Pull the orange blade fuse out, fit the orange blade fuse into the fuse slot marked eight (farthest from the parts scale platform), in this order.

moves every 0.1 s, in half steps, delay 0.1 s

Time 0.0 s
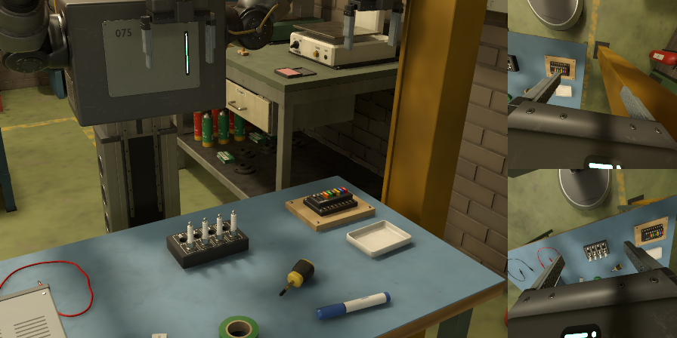C525 R466565513500600500590500544110e411494481 L566565561500600500590500544110e555492624

hold
B497500495
B490500483
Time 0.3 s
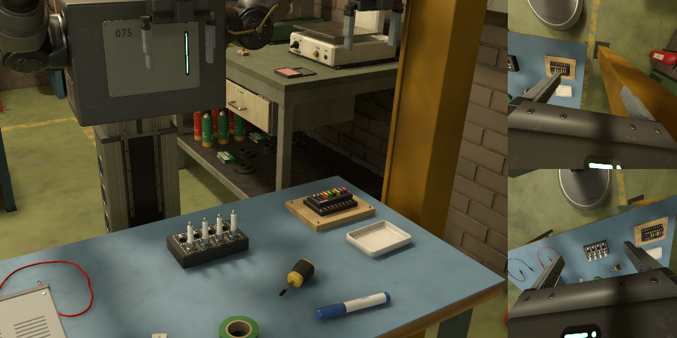C525 R466565513500600500590500544110e411494481 L566565561500600500590500544110e555492624

B480501467
R492498503 L494496502 B470501453
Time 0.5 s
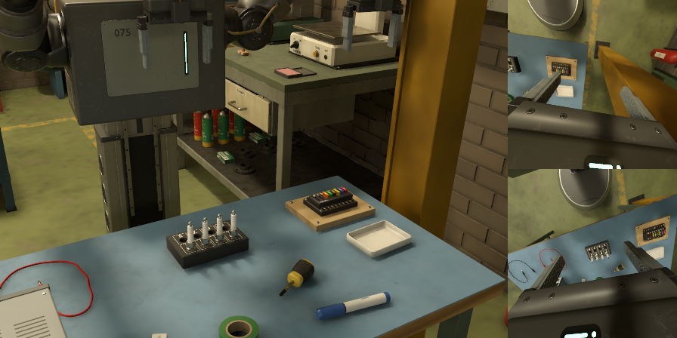C525 R463565514500600500591500541110e408494483 L565566558500600500591500541110e555492623

B463502442
L494496505 B459502435
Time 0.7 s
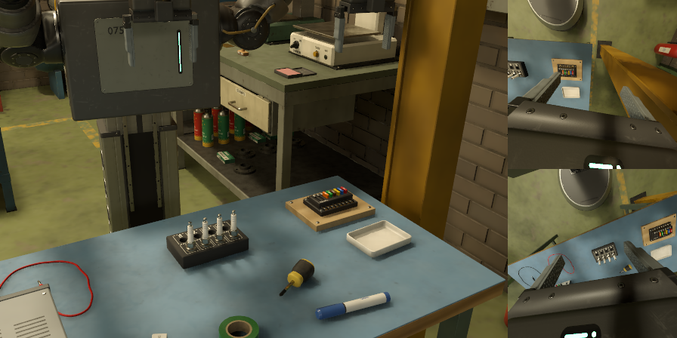C525 R454565518500600500594500534110e399494490 L559565555500600500594500534110e555492620

B457503431
L502502499 B458503433
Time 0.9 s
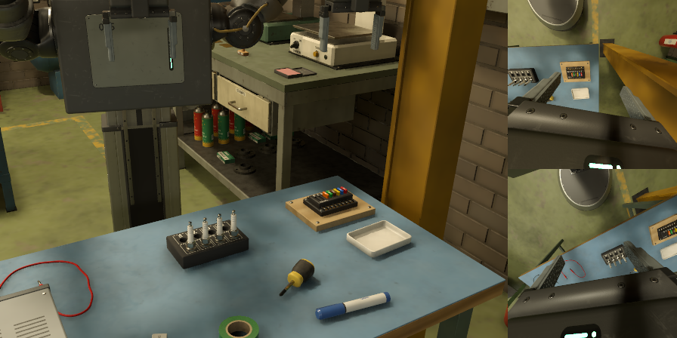C525 R442565525500600500597500524110e386494502 L551565550500600500597500524110e554492615

B461502439
L502500499 B467502449
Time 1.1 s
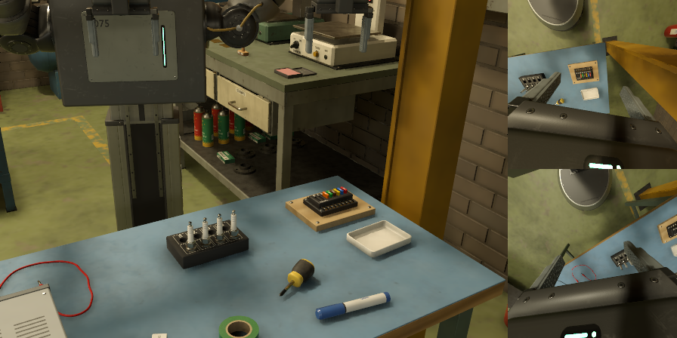C525 R433565533500600500599500514110e374494516 L543565546500600500599500514110e553492610

B476501461
L503502498 B485501477
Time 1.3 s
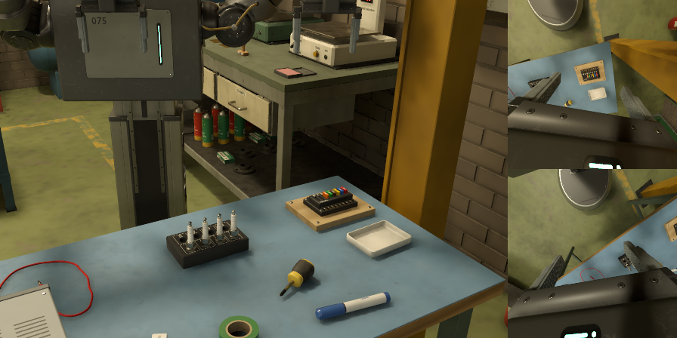C525 R426565539500600500600500506110e366494527 L537565544500600500600500506110e552492607

B494500492
R505502494 L505504496
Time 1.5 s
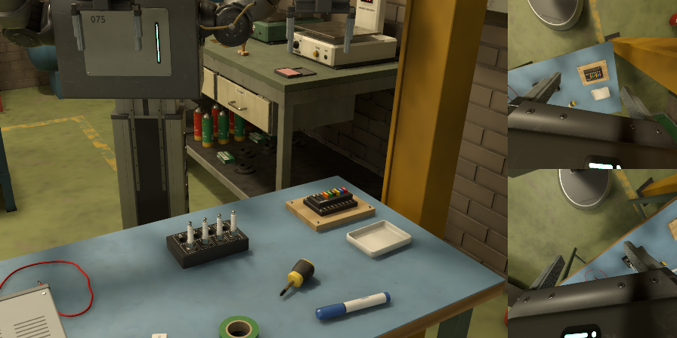C525 R424565542501600500600499504110e362494533 L535565544500600500600500504110e551492605

hold
hold
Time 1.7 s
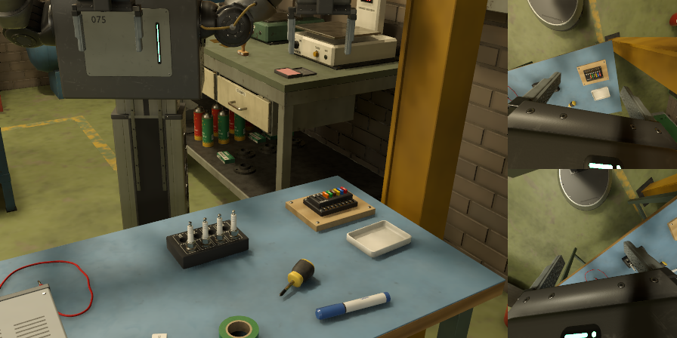C525 R425565541500600500600500504110e362494534 L536565543500600500600500504110e551492606

hold
hold
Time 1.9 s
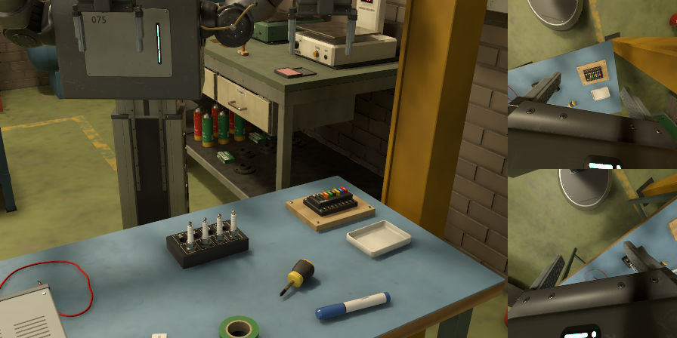C525 R425565541500600500600500504110e362494534 L536565544500600500600500504110e551492606

hold
R502500499 L502500499
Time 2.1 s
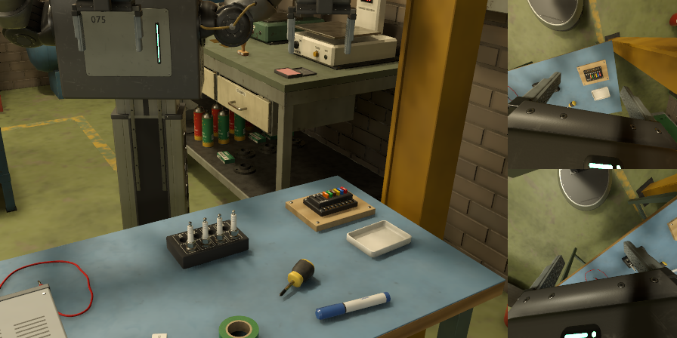C525 R425565541500600500600500504110e362494534 L536565544500600500600500504110e551492606

hold
hold
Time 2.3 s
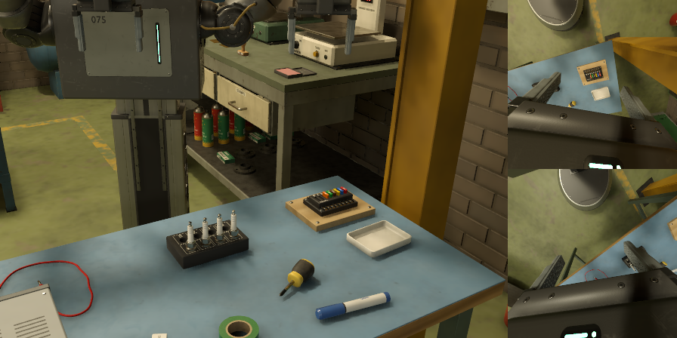C525 R425565541500600500600500504110e362494534 L536565543500600500600500504110e551492606

L500508493500506500496
L502520483500512500487
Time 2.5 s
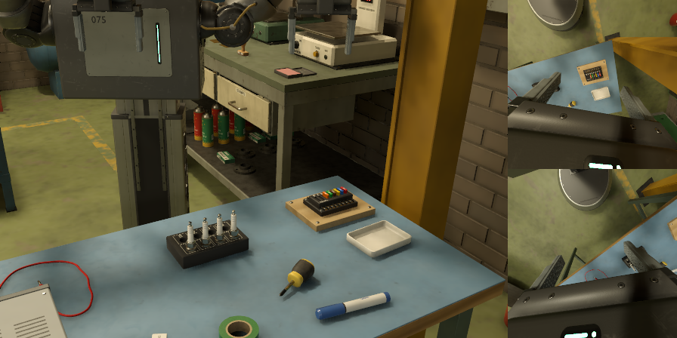C525 R425565541500600500600500504110e362494534 L536565543500600500600500503110e551492606

L505534471500518500500
L507546460500524500477
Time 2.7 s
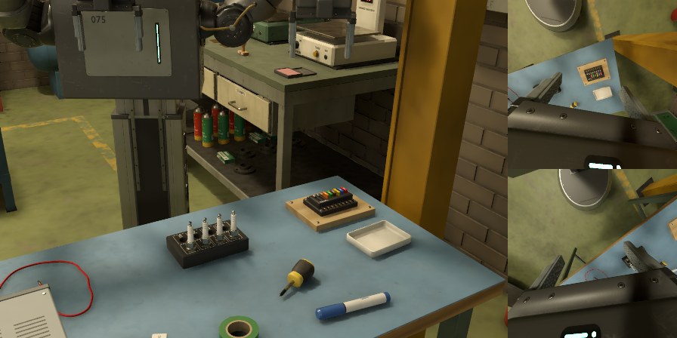C525 R425565541500600500600500504110e362494534 L536568541500600500600500498099e552493604

L509560453500530500500
L508570448500536500487
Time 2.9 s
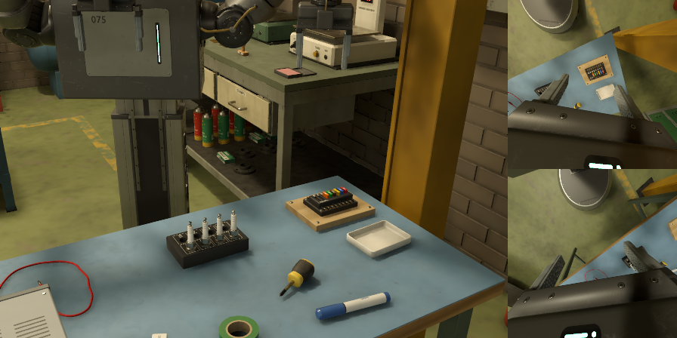C525 R425565541500600500600500504110e362494534 L537573537500600500599500489083e553494599

L508576448500540500500
L507578450498540501486
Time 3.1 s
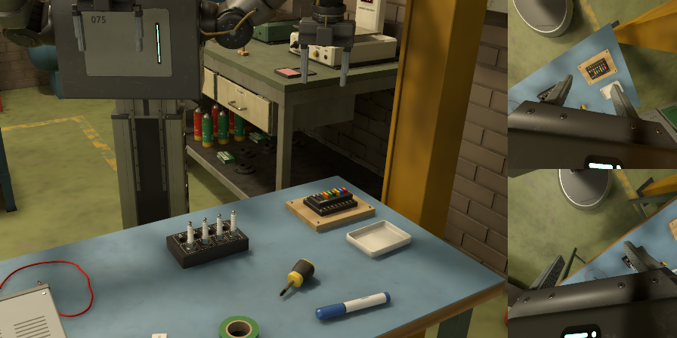C525 R425565541500600500600500504110e362494534 L538581531500600501597500475070e554496593

L507582454497540500500
L508584458497540500487
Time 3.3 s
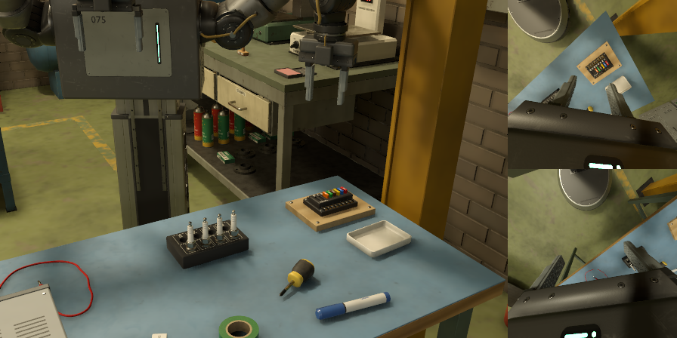C525 R425565541500600500600500504110e362494534 L539589526499600501592501462056e555499586

L508586464499540498500
L504590466500540500487
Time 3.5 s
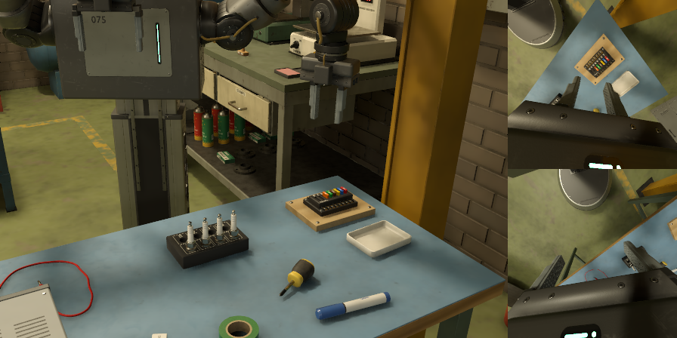C525 R425565541500600500600500504110e362494534 L540598522500600500586500449044e556503579

L504590472498538501500
L503590478498538501500
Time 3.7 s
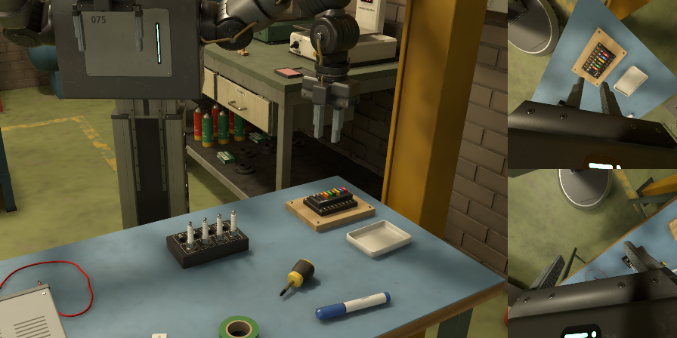C525 R425565541500600500600500504110e362494534 L540608519500600501578501437031e557507573

L503582485497536500500
L501574492497532500500
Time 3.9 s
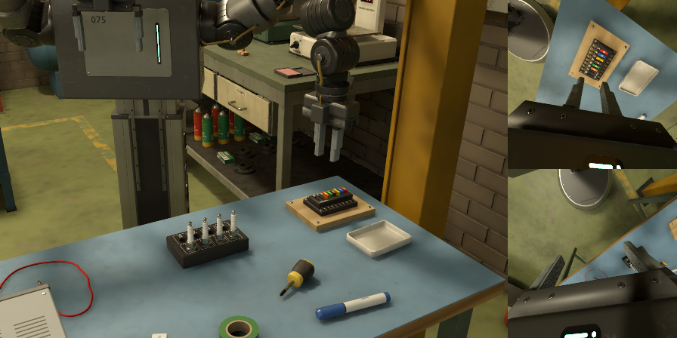C525 R425565541500600500600500504110e362494534 L541617517500600501569501427031e558512567

L499560496497526500500
L499548496500522500500
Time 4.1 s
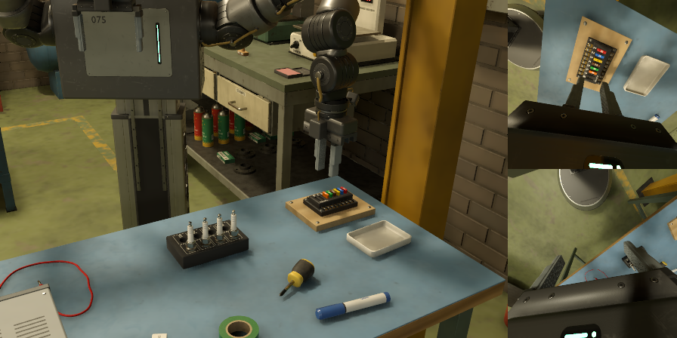C525 R425565541500600500600500504110e362494534 L541624516500600500560500420031e558516563

L500536497500516500500
L499526498500510500500
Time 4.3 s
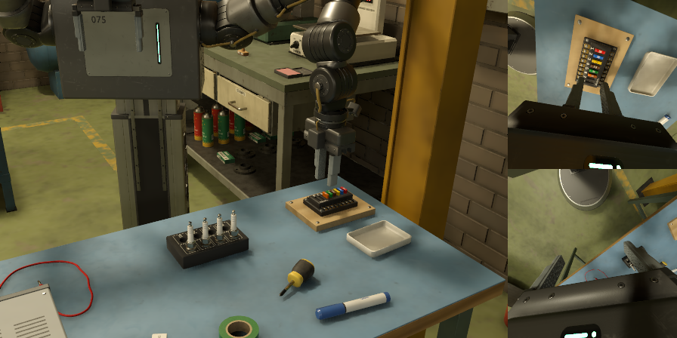C525 R425565541500600500600500504110e362494534 L541629515500600500554500416031e558519560

L498514501
hold
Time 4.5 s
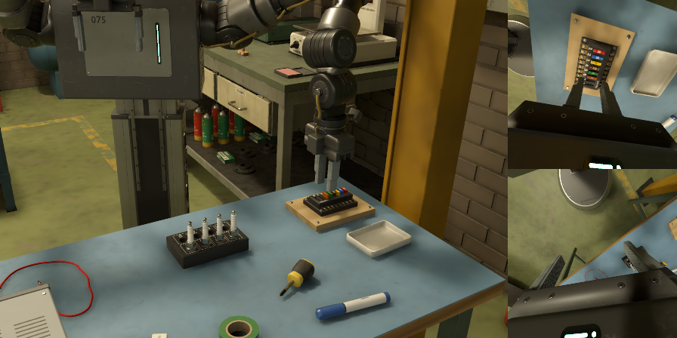C525 R425565541500600500600500504110e362494534 L541632515500600501552501414031e558520559

hold
hold
L500500500500502500500
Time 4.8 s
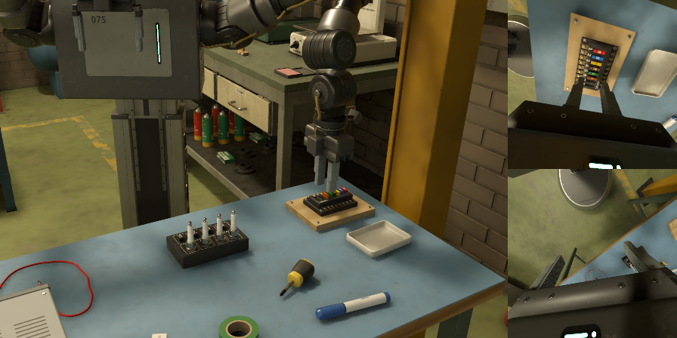C525 R425565541500600500600500504110e362494534 L541632515500600500552500414031e558521559

hold
hold
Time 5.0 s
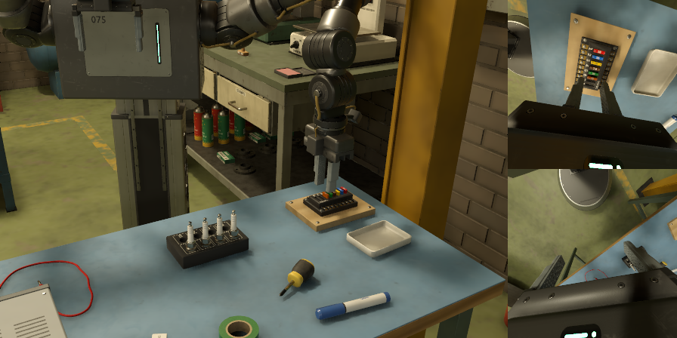C525 R425565541500600500600500504110e362494534 L541632515500600500551500414031e558521559

L498506501500500500497
L498512501500500500496
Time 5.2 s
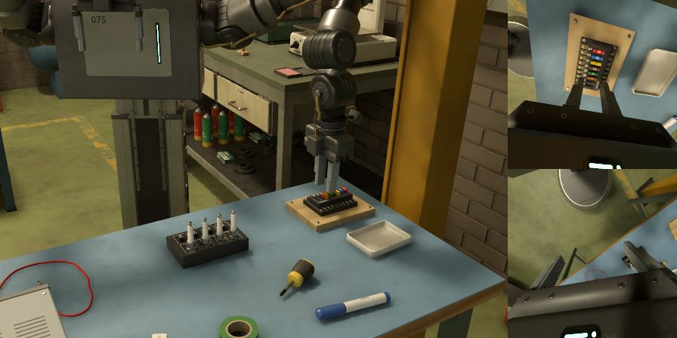C525 R425565541500600500600500504110e362494534 L541632515500600500551500414031e558521559

L497518500
L499522498
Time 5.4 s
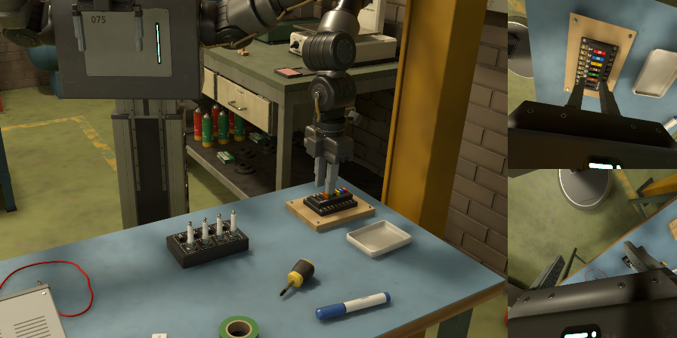C525 R425565541500600500600500504110e362494534 L541633516500600500551500414027e558521558

L500520500
L500514500
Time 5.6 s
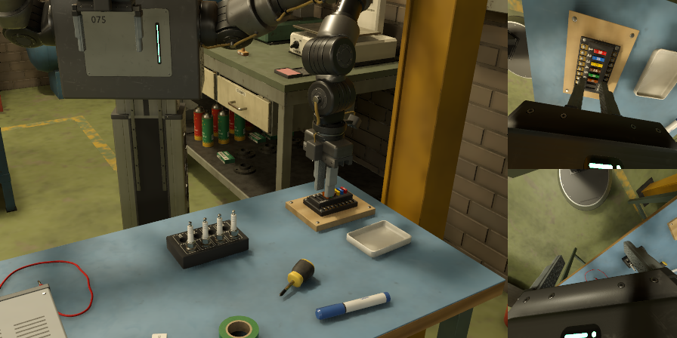C525 R425565541500600500600500504110e362494534 L540635515500600501551501414027e558523557

L498506501
hold
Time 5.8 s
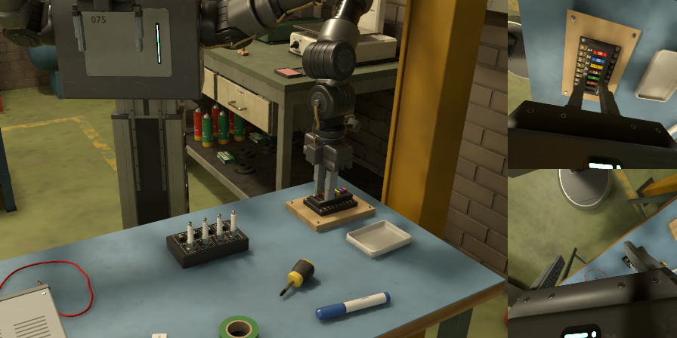C525 R425565541500600500600500504110e362494534 L541637515500600500551500414027e558524556

hold
L500500500500500500474
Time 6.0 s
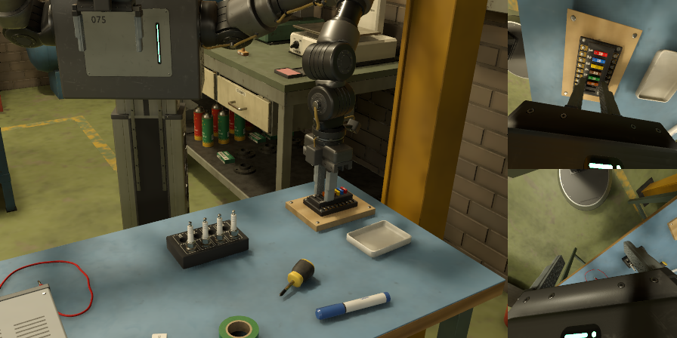C525 R425565541500600500600500504110e362494534 L540637515500600500551500414027e558524556

L500500500
hold
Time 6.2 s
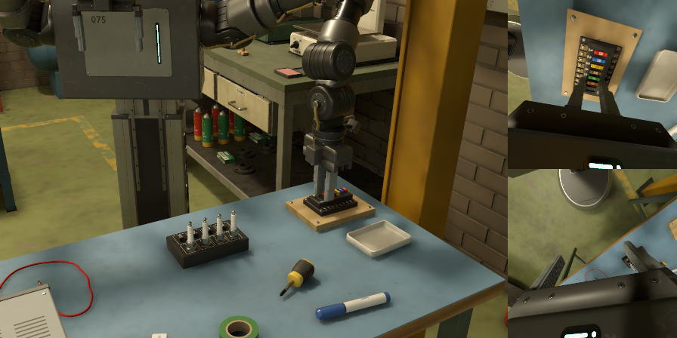C525 R425565541500600500600500504110e362494534 L540637515500600500551500414024e558524556

hold
hold
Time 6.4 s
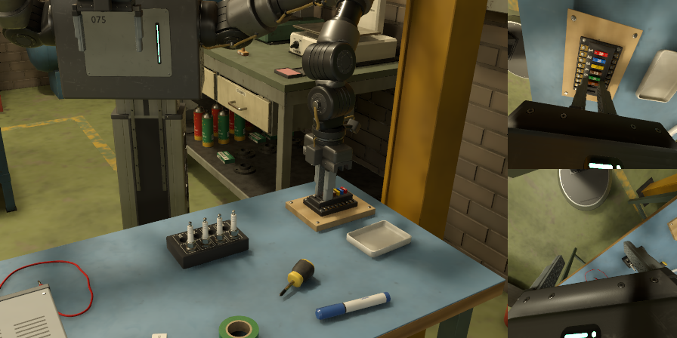C525 R425565541500600500600500504110e362494534 L540637516500600501551501414018e558524556

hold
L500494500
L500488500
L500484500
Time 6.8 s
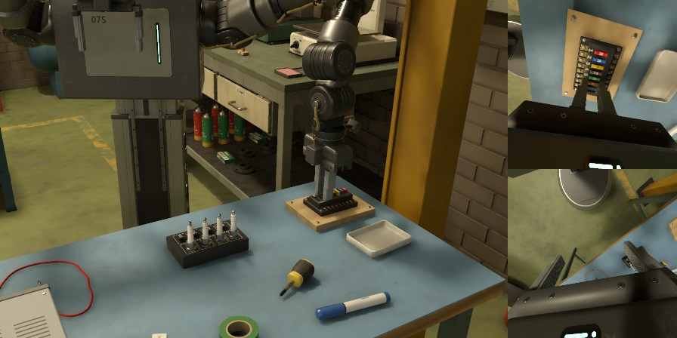C525 R425565541500600500600500504110e362494534 L540637516500600501551501414018e558524556

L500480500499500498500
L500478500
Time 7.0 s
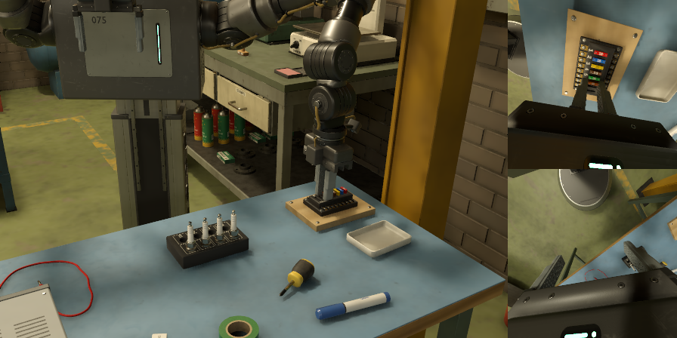C525 R425565541500600500600500504110e362494534 L540637516499600501551501414018e559524557

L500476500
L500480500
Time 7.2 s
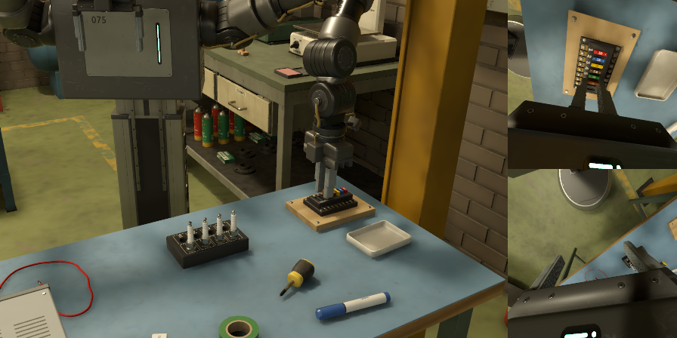C525 R425565541500600500600500504110e362494534 L540635515499600500551500414019e559523557

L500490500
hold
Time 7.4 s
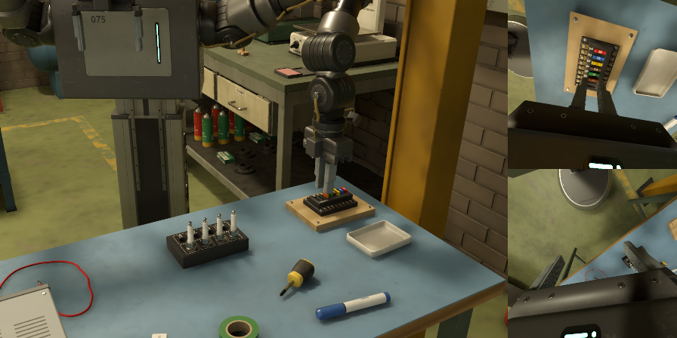C525 R425565541500600500600500504110e362494534 L540633516500600500551500414019e558522558

hold
hold
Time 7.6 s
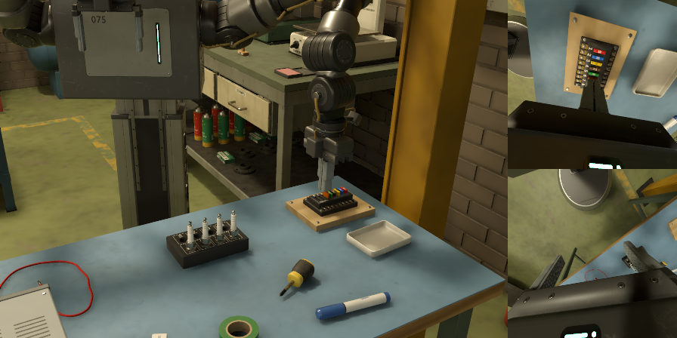C525 R425565541500600500600500504110e362494534 L541633515500600500551500414000e558521558

hold
hold
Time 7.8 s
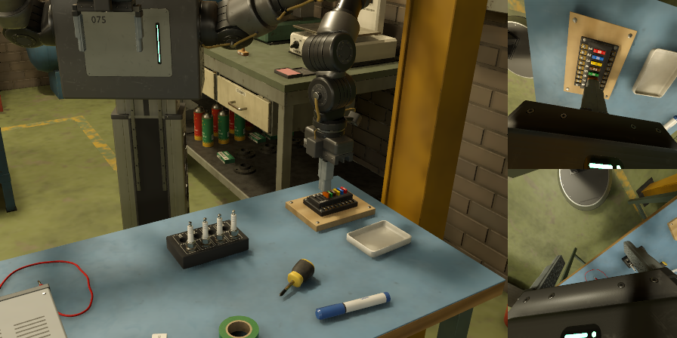C525 R425565541500600500600500504110e362494534 L540633515500600500551500414000e558521558

hold
L500500500500500500528
hold
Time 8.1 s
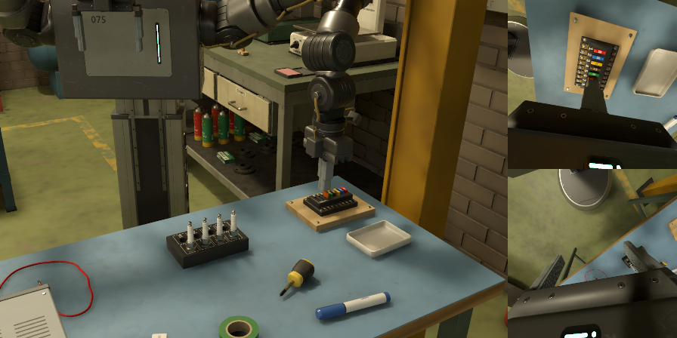C525 R425565541500600500600500504110e362494534 L540633515500600500551500414000e558521558

hold
hold
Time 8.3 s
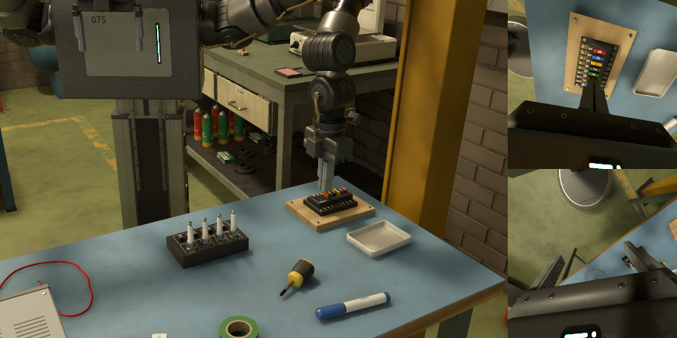C525 R425565541500600500600500504110e362494534 L540633515500600500551500414009e558521558

hold
hold
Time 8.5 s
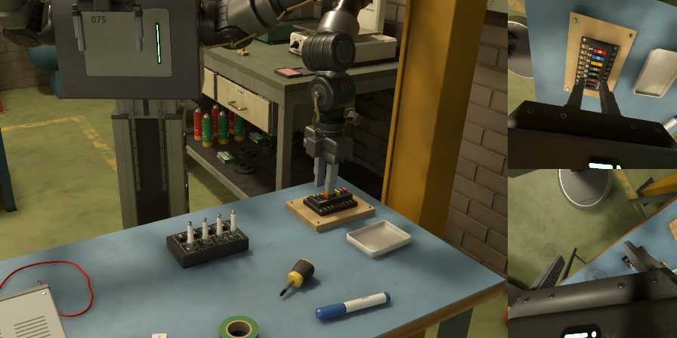C525 R425565541500600500600500504110e362494534 L540633515500600500551500414028e558521558

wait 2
L500504500
L499508498500500500497
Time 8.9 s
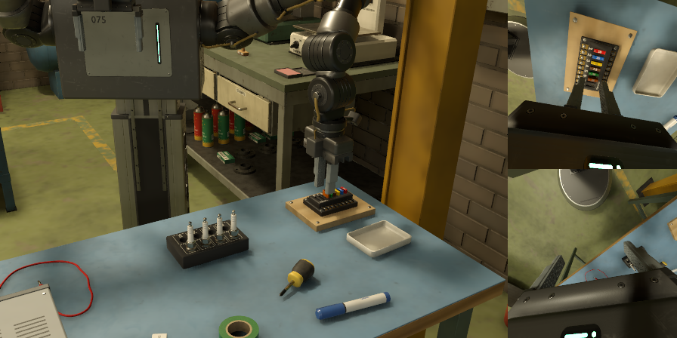C525 R425565541500600500600500504110e362494534 L540633515500600500551500414028e558521558

L499512498
L500514500
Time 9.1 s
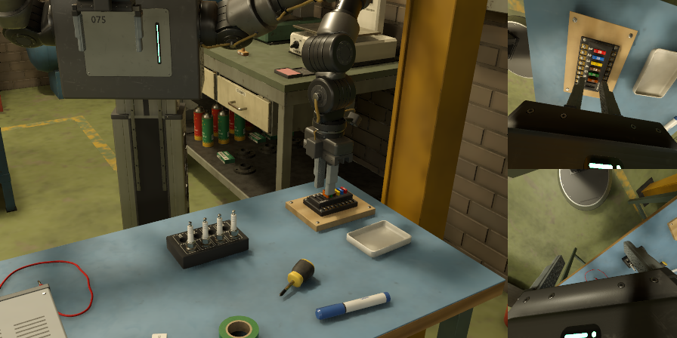C525 R425565541500600500600500504110e362494534 L540634515500600500551500414028e558522558

L500512500
L500508500
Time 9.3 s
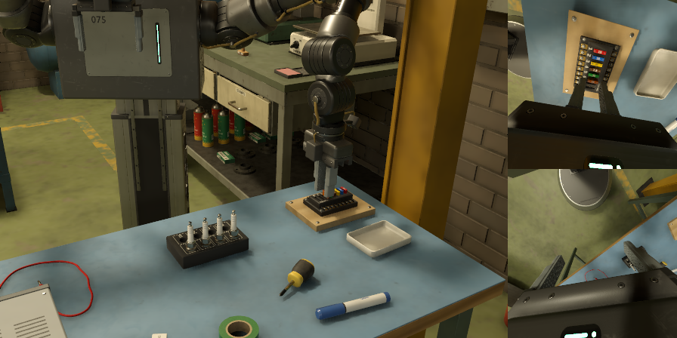C525 R425565541500600500600500504110e362494534 L540635515500600500551500414025e558523557

hold
L498502501
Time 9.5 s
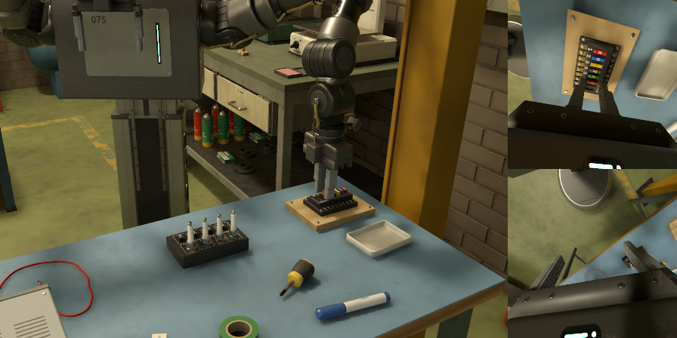C525 R425565541500600500600500504110e362494534 L540636515500600500551500414025e558523557

L498500501500500500475
hold
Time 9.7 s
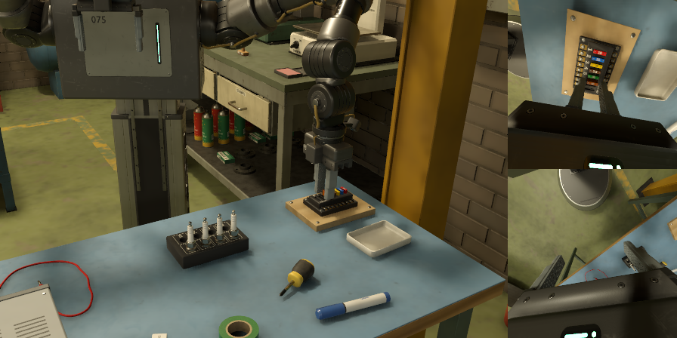C525 R425565541500600500600500504110e362494534 L540636515500600500551500414025e558523556

hold
L500500500
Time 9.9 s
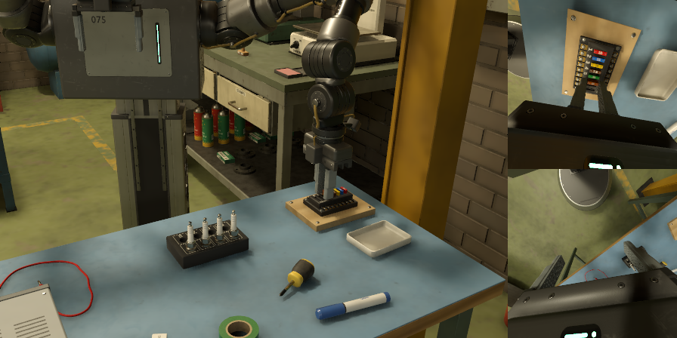C525 R425565541500600500600500504110e362494534 L540636515500600500551500414019e558523556

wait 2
L500498500
L500494500
L500492500
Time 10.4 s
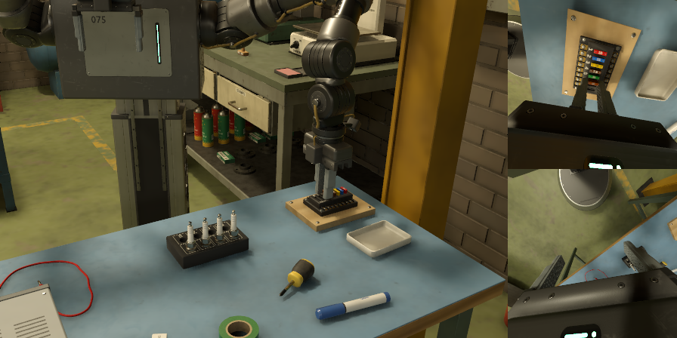C525 R425565541500600500600500504110e362494534 L540636515500600500551500414018e558523557

L500490500
L500492500
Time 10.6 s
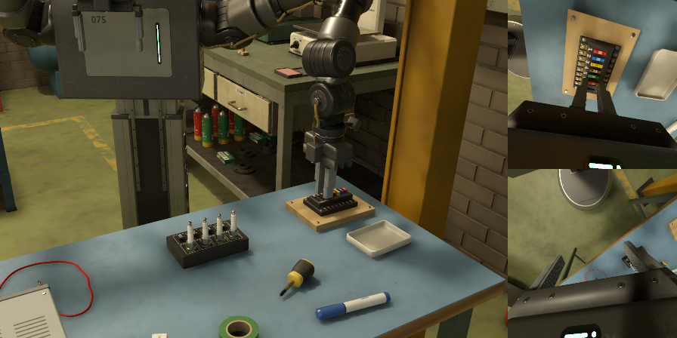C525 R425565541500600500600500504110e362494534 L540636515500600500551500414018e558523557

L500494500
hold
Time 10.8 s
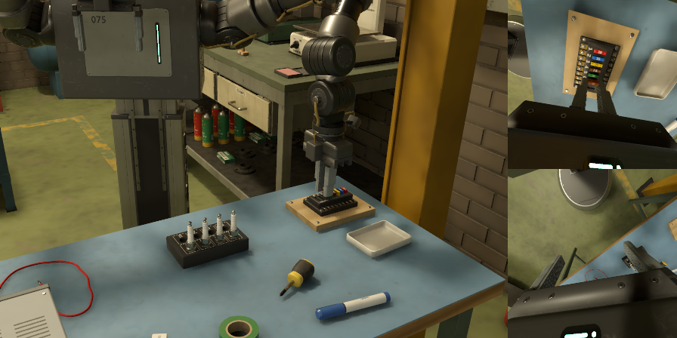C525 R425565541500600500600500504110e362494534 L540635515500600500551500414018e558522557

hold
hold
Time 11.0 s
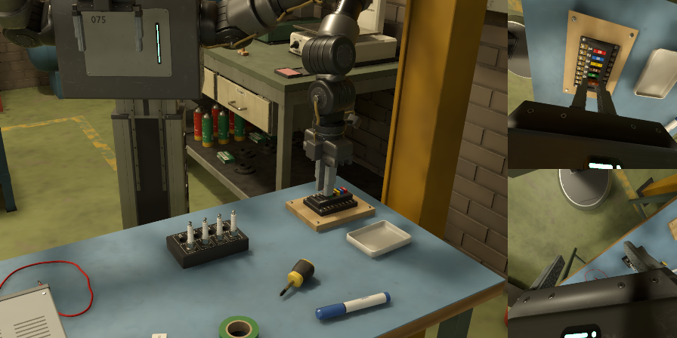C525 R425565541500600500600500504110e362494534 L540635515500600500551500414018e558522557

L498496501
L497492500
L492492496
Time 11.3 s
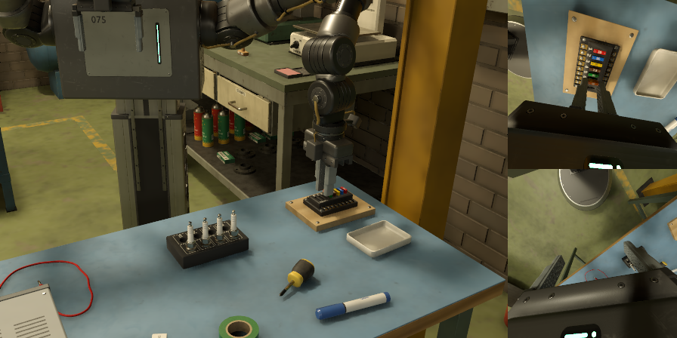C525 R425565541500600500600500504110e362494534 L540634515500600500551500414018e558522557

L487496493
L484500492
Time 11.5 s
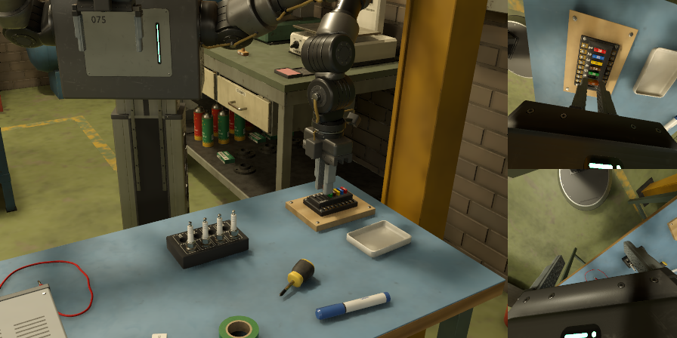C525 R425565541500600500600500504110e362494534 L540633515500600500551500414018e558521557

L483502491
L487504493
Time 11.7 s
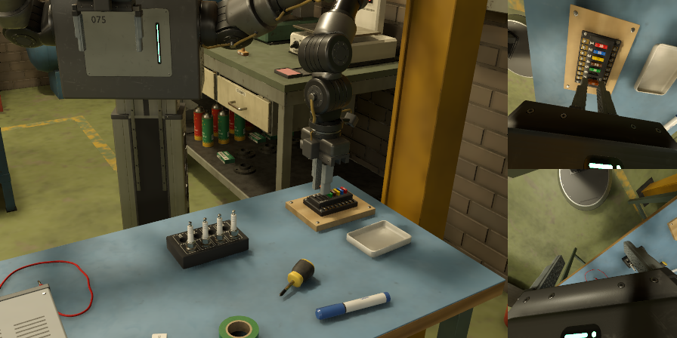C525 R425565541500600500600500504110e362494534 L538633514500600500551500414018e557521556

L491506495
L495508496
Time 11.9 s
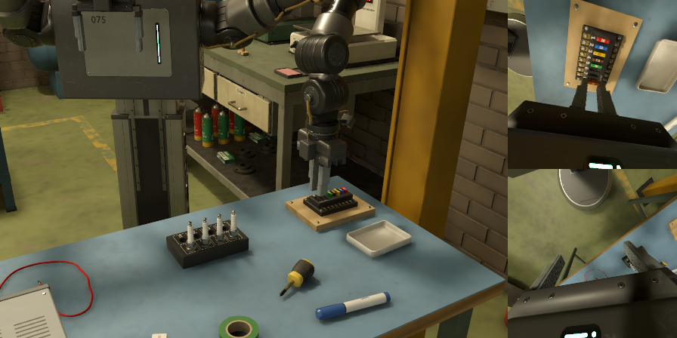C525 R425565541500600500600500504110e362494534 L537634513500600500551500414018e556521554

L499508498
L500508500
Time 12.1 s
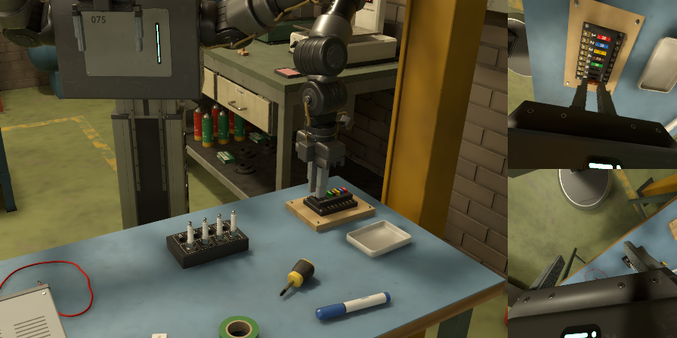C525 R425565541500600500600500504110e362494534 L536635513500600500551500414018e555522554

L500508500
L498508501
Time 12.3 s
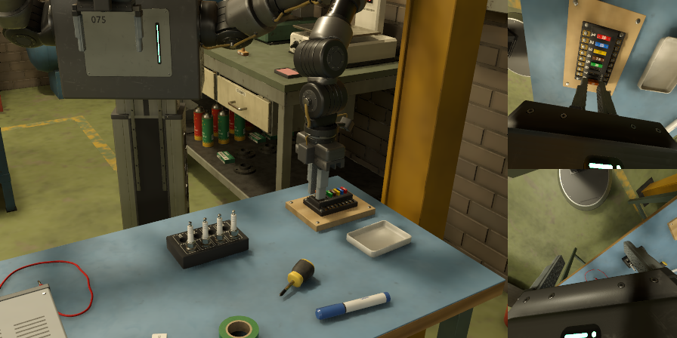C525 R425565541500600500600500504110e362494534 L536636513500600500551500414018e556522553

L498508501
hold
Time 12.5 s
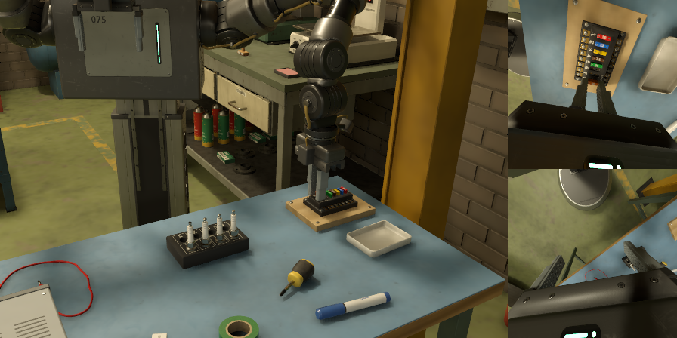C525 R425565541500600500600500504110e362494534 L536636513500600500551500414018e556523553

hold
L500508500
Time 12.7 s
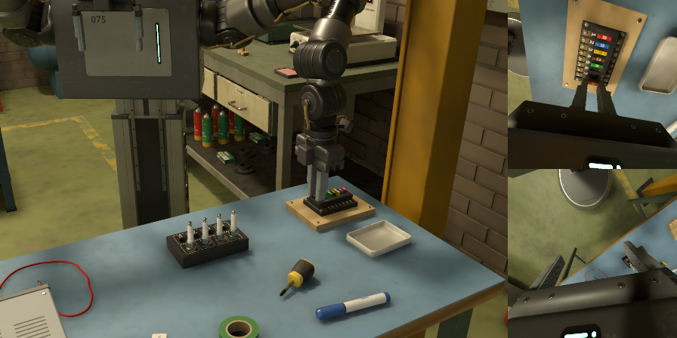C525 R425565541500600500600500504110e362494534 L536636513500600500551500414018e555523553

L501512502
L501514502
L501518502
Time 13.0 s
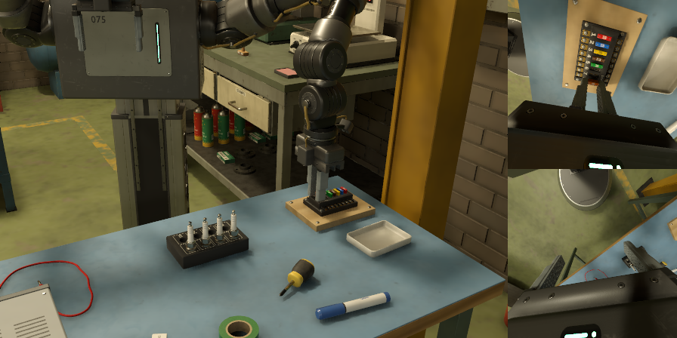C525 R425565541500600500600500504110e362494534 L536636513500600500551500414018e555523553

hold
hold
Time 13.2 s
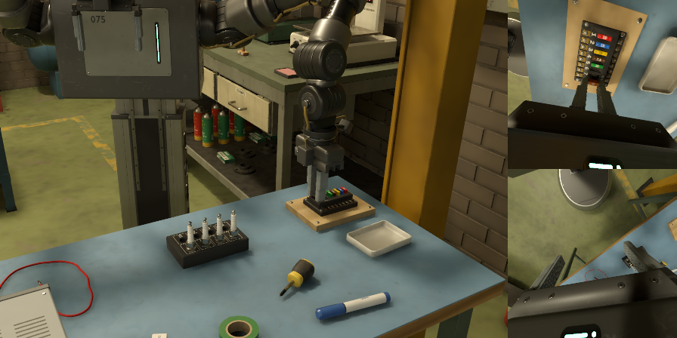C525 R424565541500600500600500504110e362494534 L536637513501600500551499414018e556523552

hold
L501516502
L501518502
L503522500
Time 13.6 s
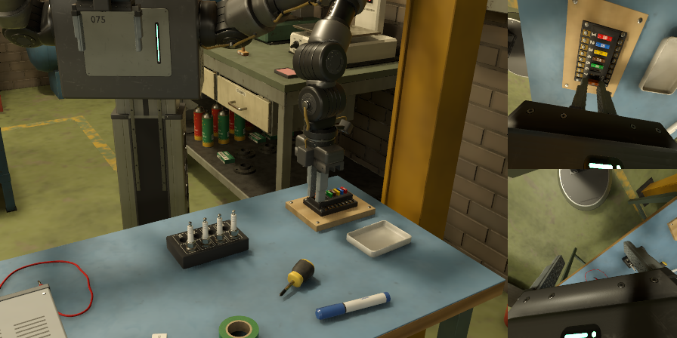C525 R424565541500600500600500504110e362494534 L536637513501600500551499414018e555523552

L503522500
hold
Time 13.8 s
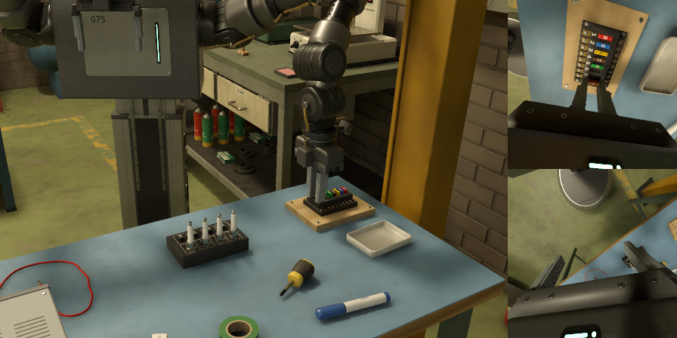C525 R424565541500600500600500504110e362494534 L536638513501600500551500414018e556524552

hold
L500510500
L500504500
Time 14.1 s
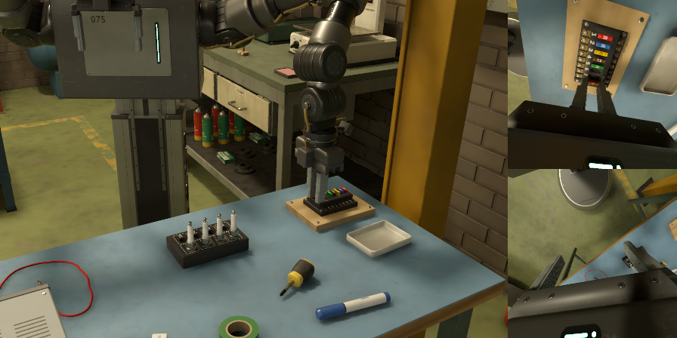C525 R424565541500600500600500504110e362494534 L536638513500600500551500414018e556524552

L500498500
L500496500
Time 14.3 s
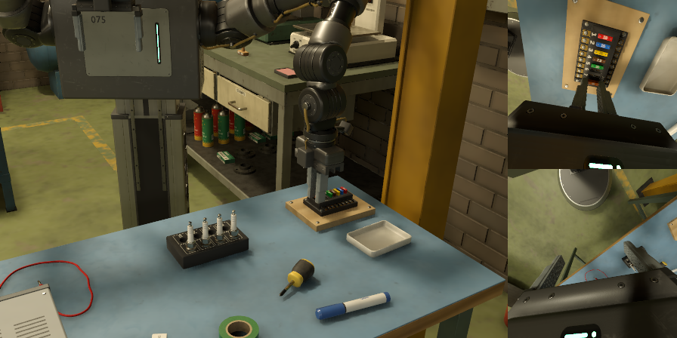C525 R425565541500600500600500504110e362494534 L536638513500600500551500414018e556524552

L500494500
hold
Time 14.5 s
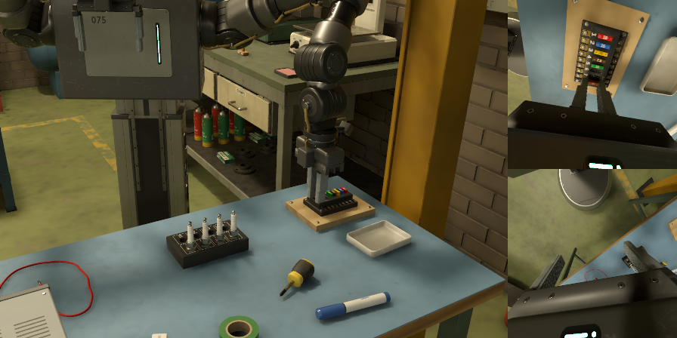C525 R425565541500600500600500504110e362494534 L536638513500600500551500414018e556524553

hold
L500496500500500500514
L500498500500500500510
hold
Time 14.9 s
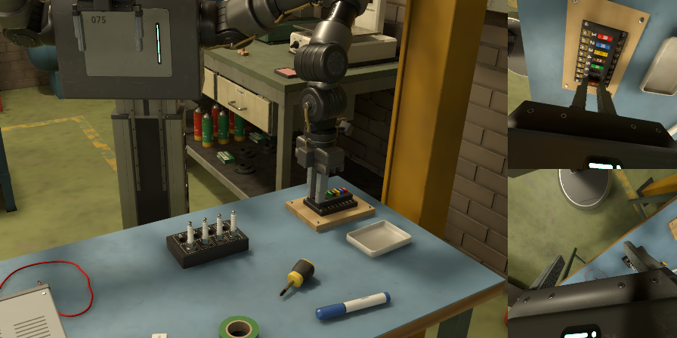C525 R425565541500600500600500504110e362494534 L536638513500600500551500414018e556524553

L500498500500500500509
L500488500
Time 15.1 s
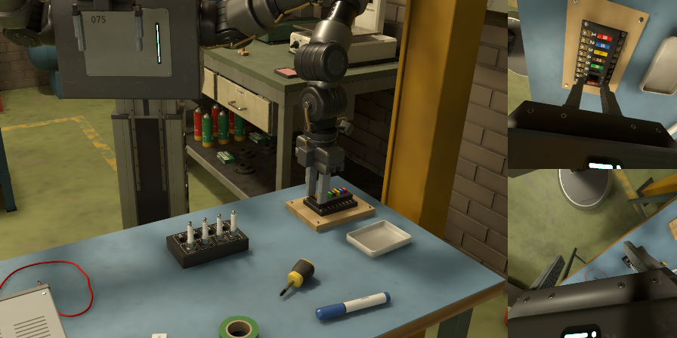C525 R425565541500600500600500504110e362494534 L536637513500600500551500414028e556524553

L500476500
L498460501
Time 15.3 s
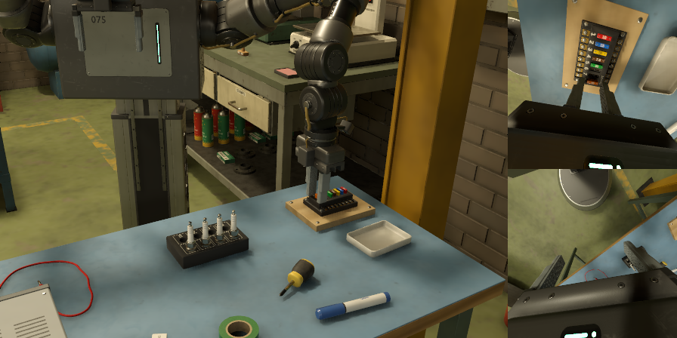C525 R425565541500600500600500504110e362494534 L536636513500600500551500414036e556523553

L498448501
L498444501
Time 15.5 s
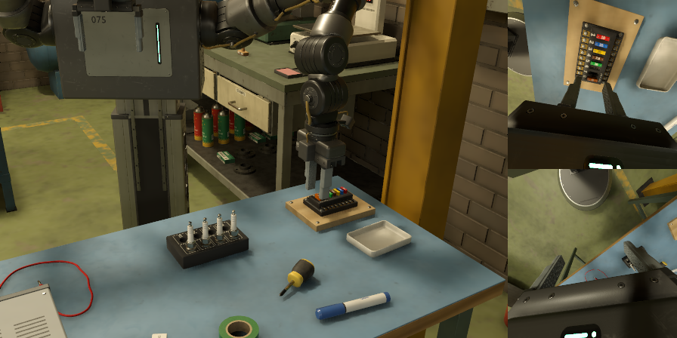C525 R425565541500600500600500504110e362494534 L536633513500600500551500414040e556521555

L500448500
L500462500
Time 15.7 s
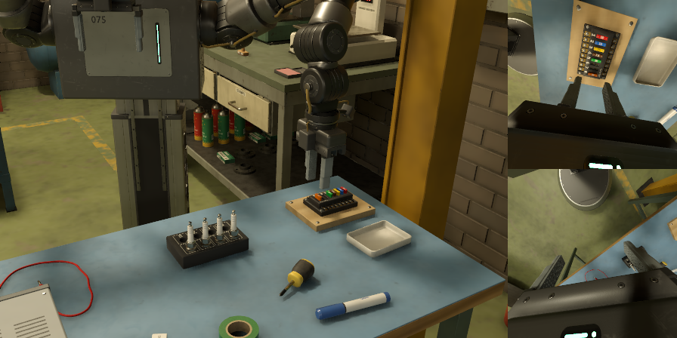C525 R425565541500600500600500504110e362494534 L536627513500600500551500414040e555517558

L500476500
L500488500
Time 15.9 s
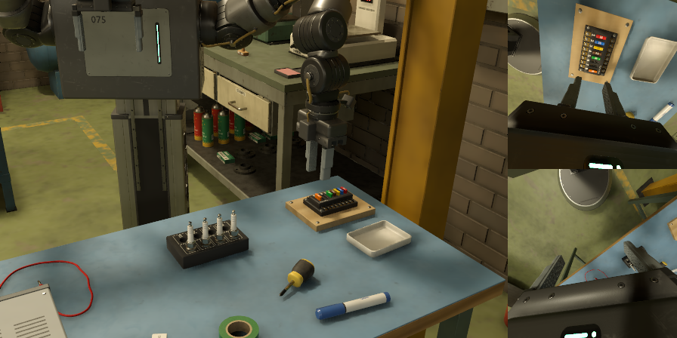C525 R425565541500600500600500504110e362494534 L536622513500600500551500414040e555514559

hold
hold
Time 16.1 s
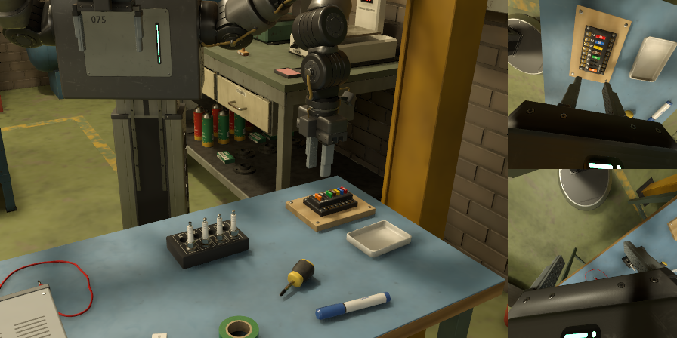C525 R425565541500600500600500504110e362494534 L536621513500600500551500414040e555514560

hold
hold
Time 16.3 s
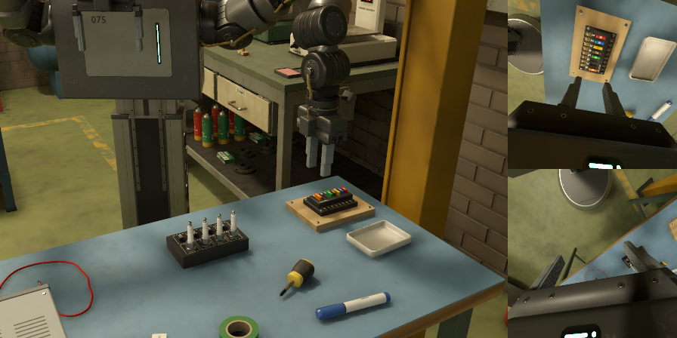C525 R425565541500600500600500504110e362494534 L536621513500600500551500414040e555514560

hold
hold
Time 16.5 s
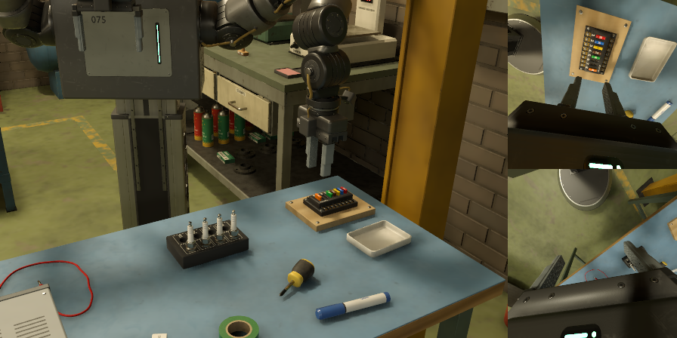C525 R425565541500600500600500504110e362494534 L536621513500600500551500414040e555514560

hold
hold
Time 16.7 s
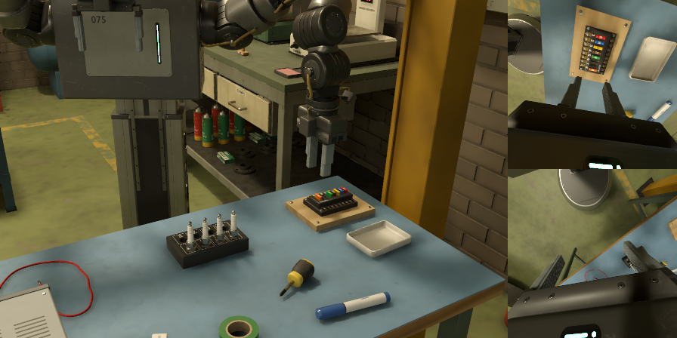C525 R425565541500600500600500504110e362494534 L536621513500600500551500414040e555514560

hold
hold
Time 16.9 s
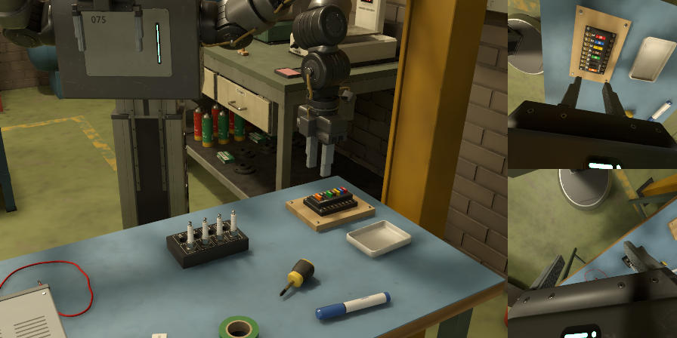C525 R425565541500600500600500504110e362494534 L536621513500600500551500414040e555514560

done
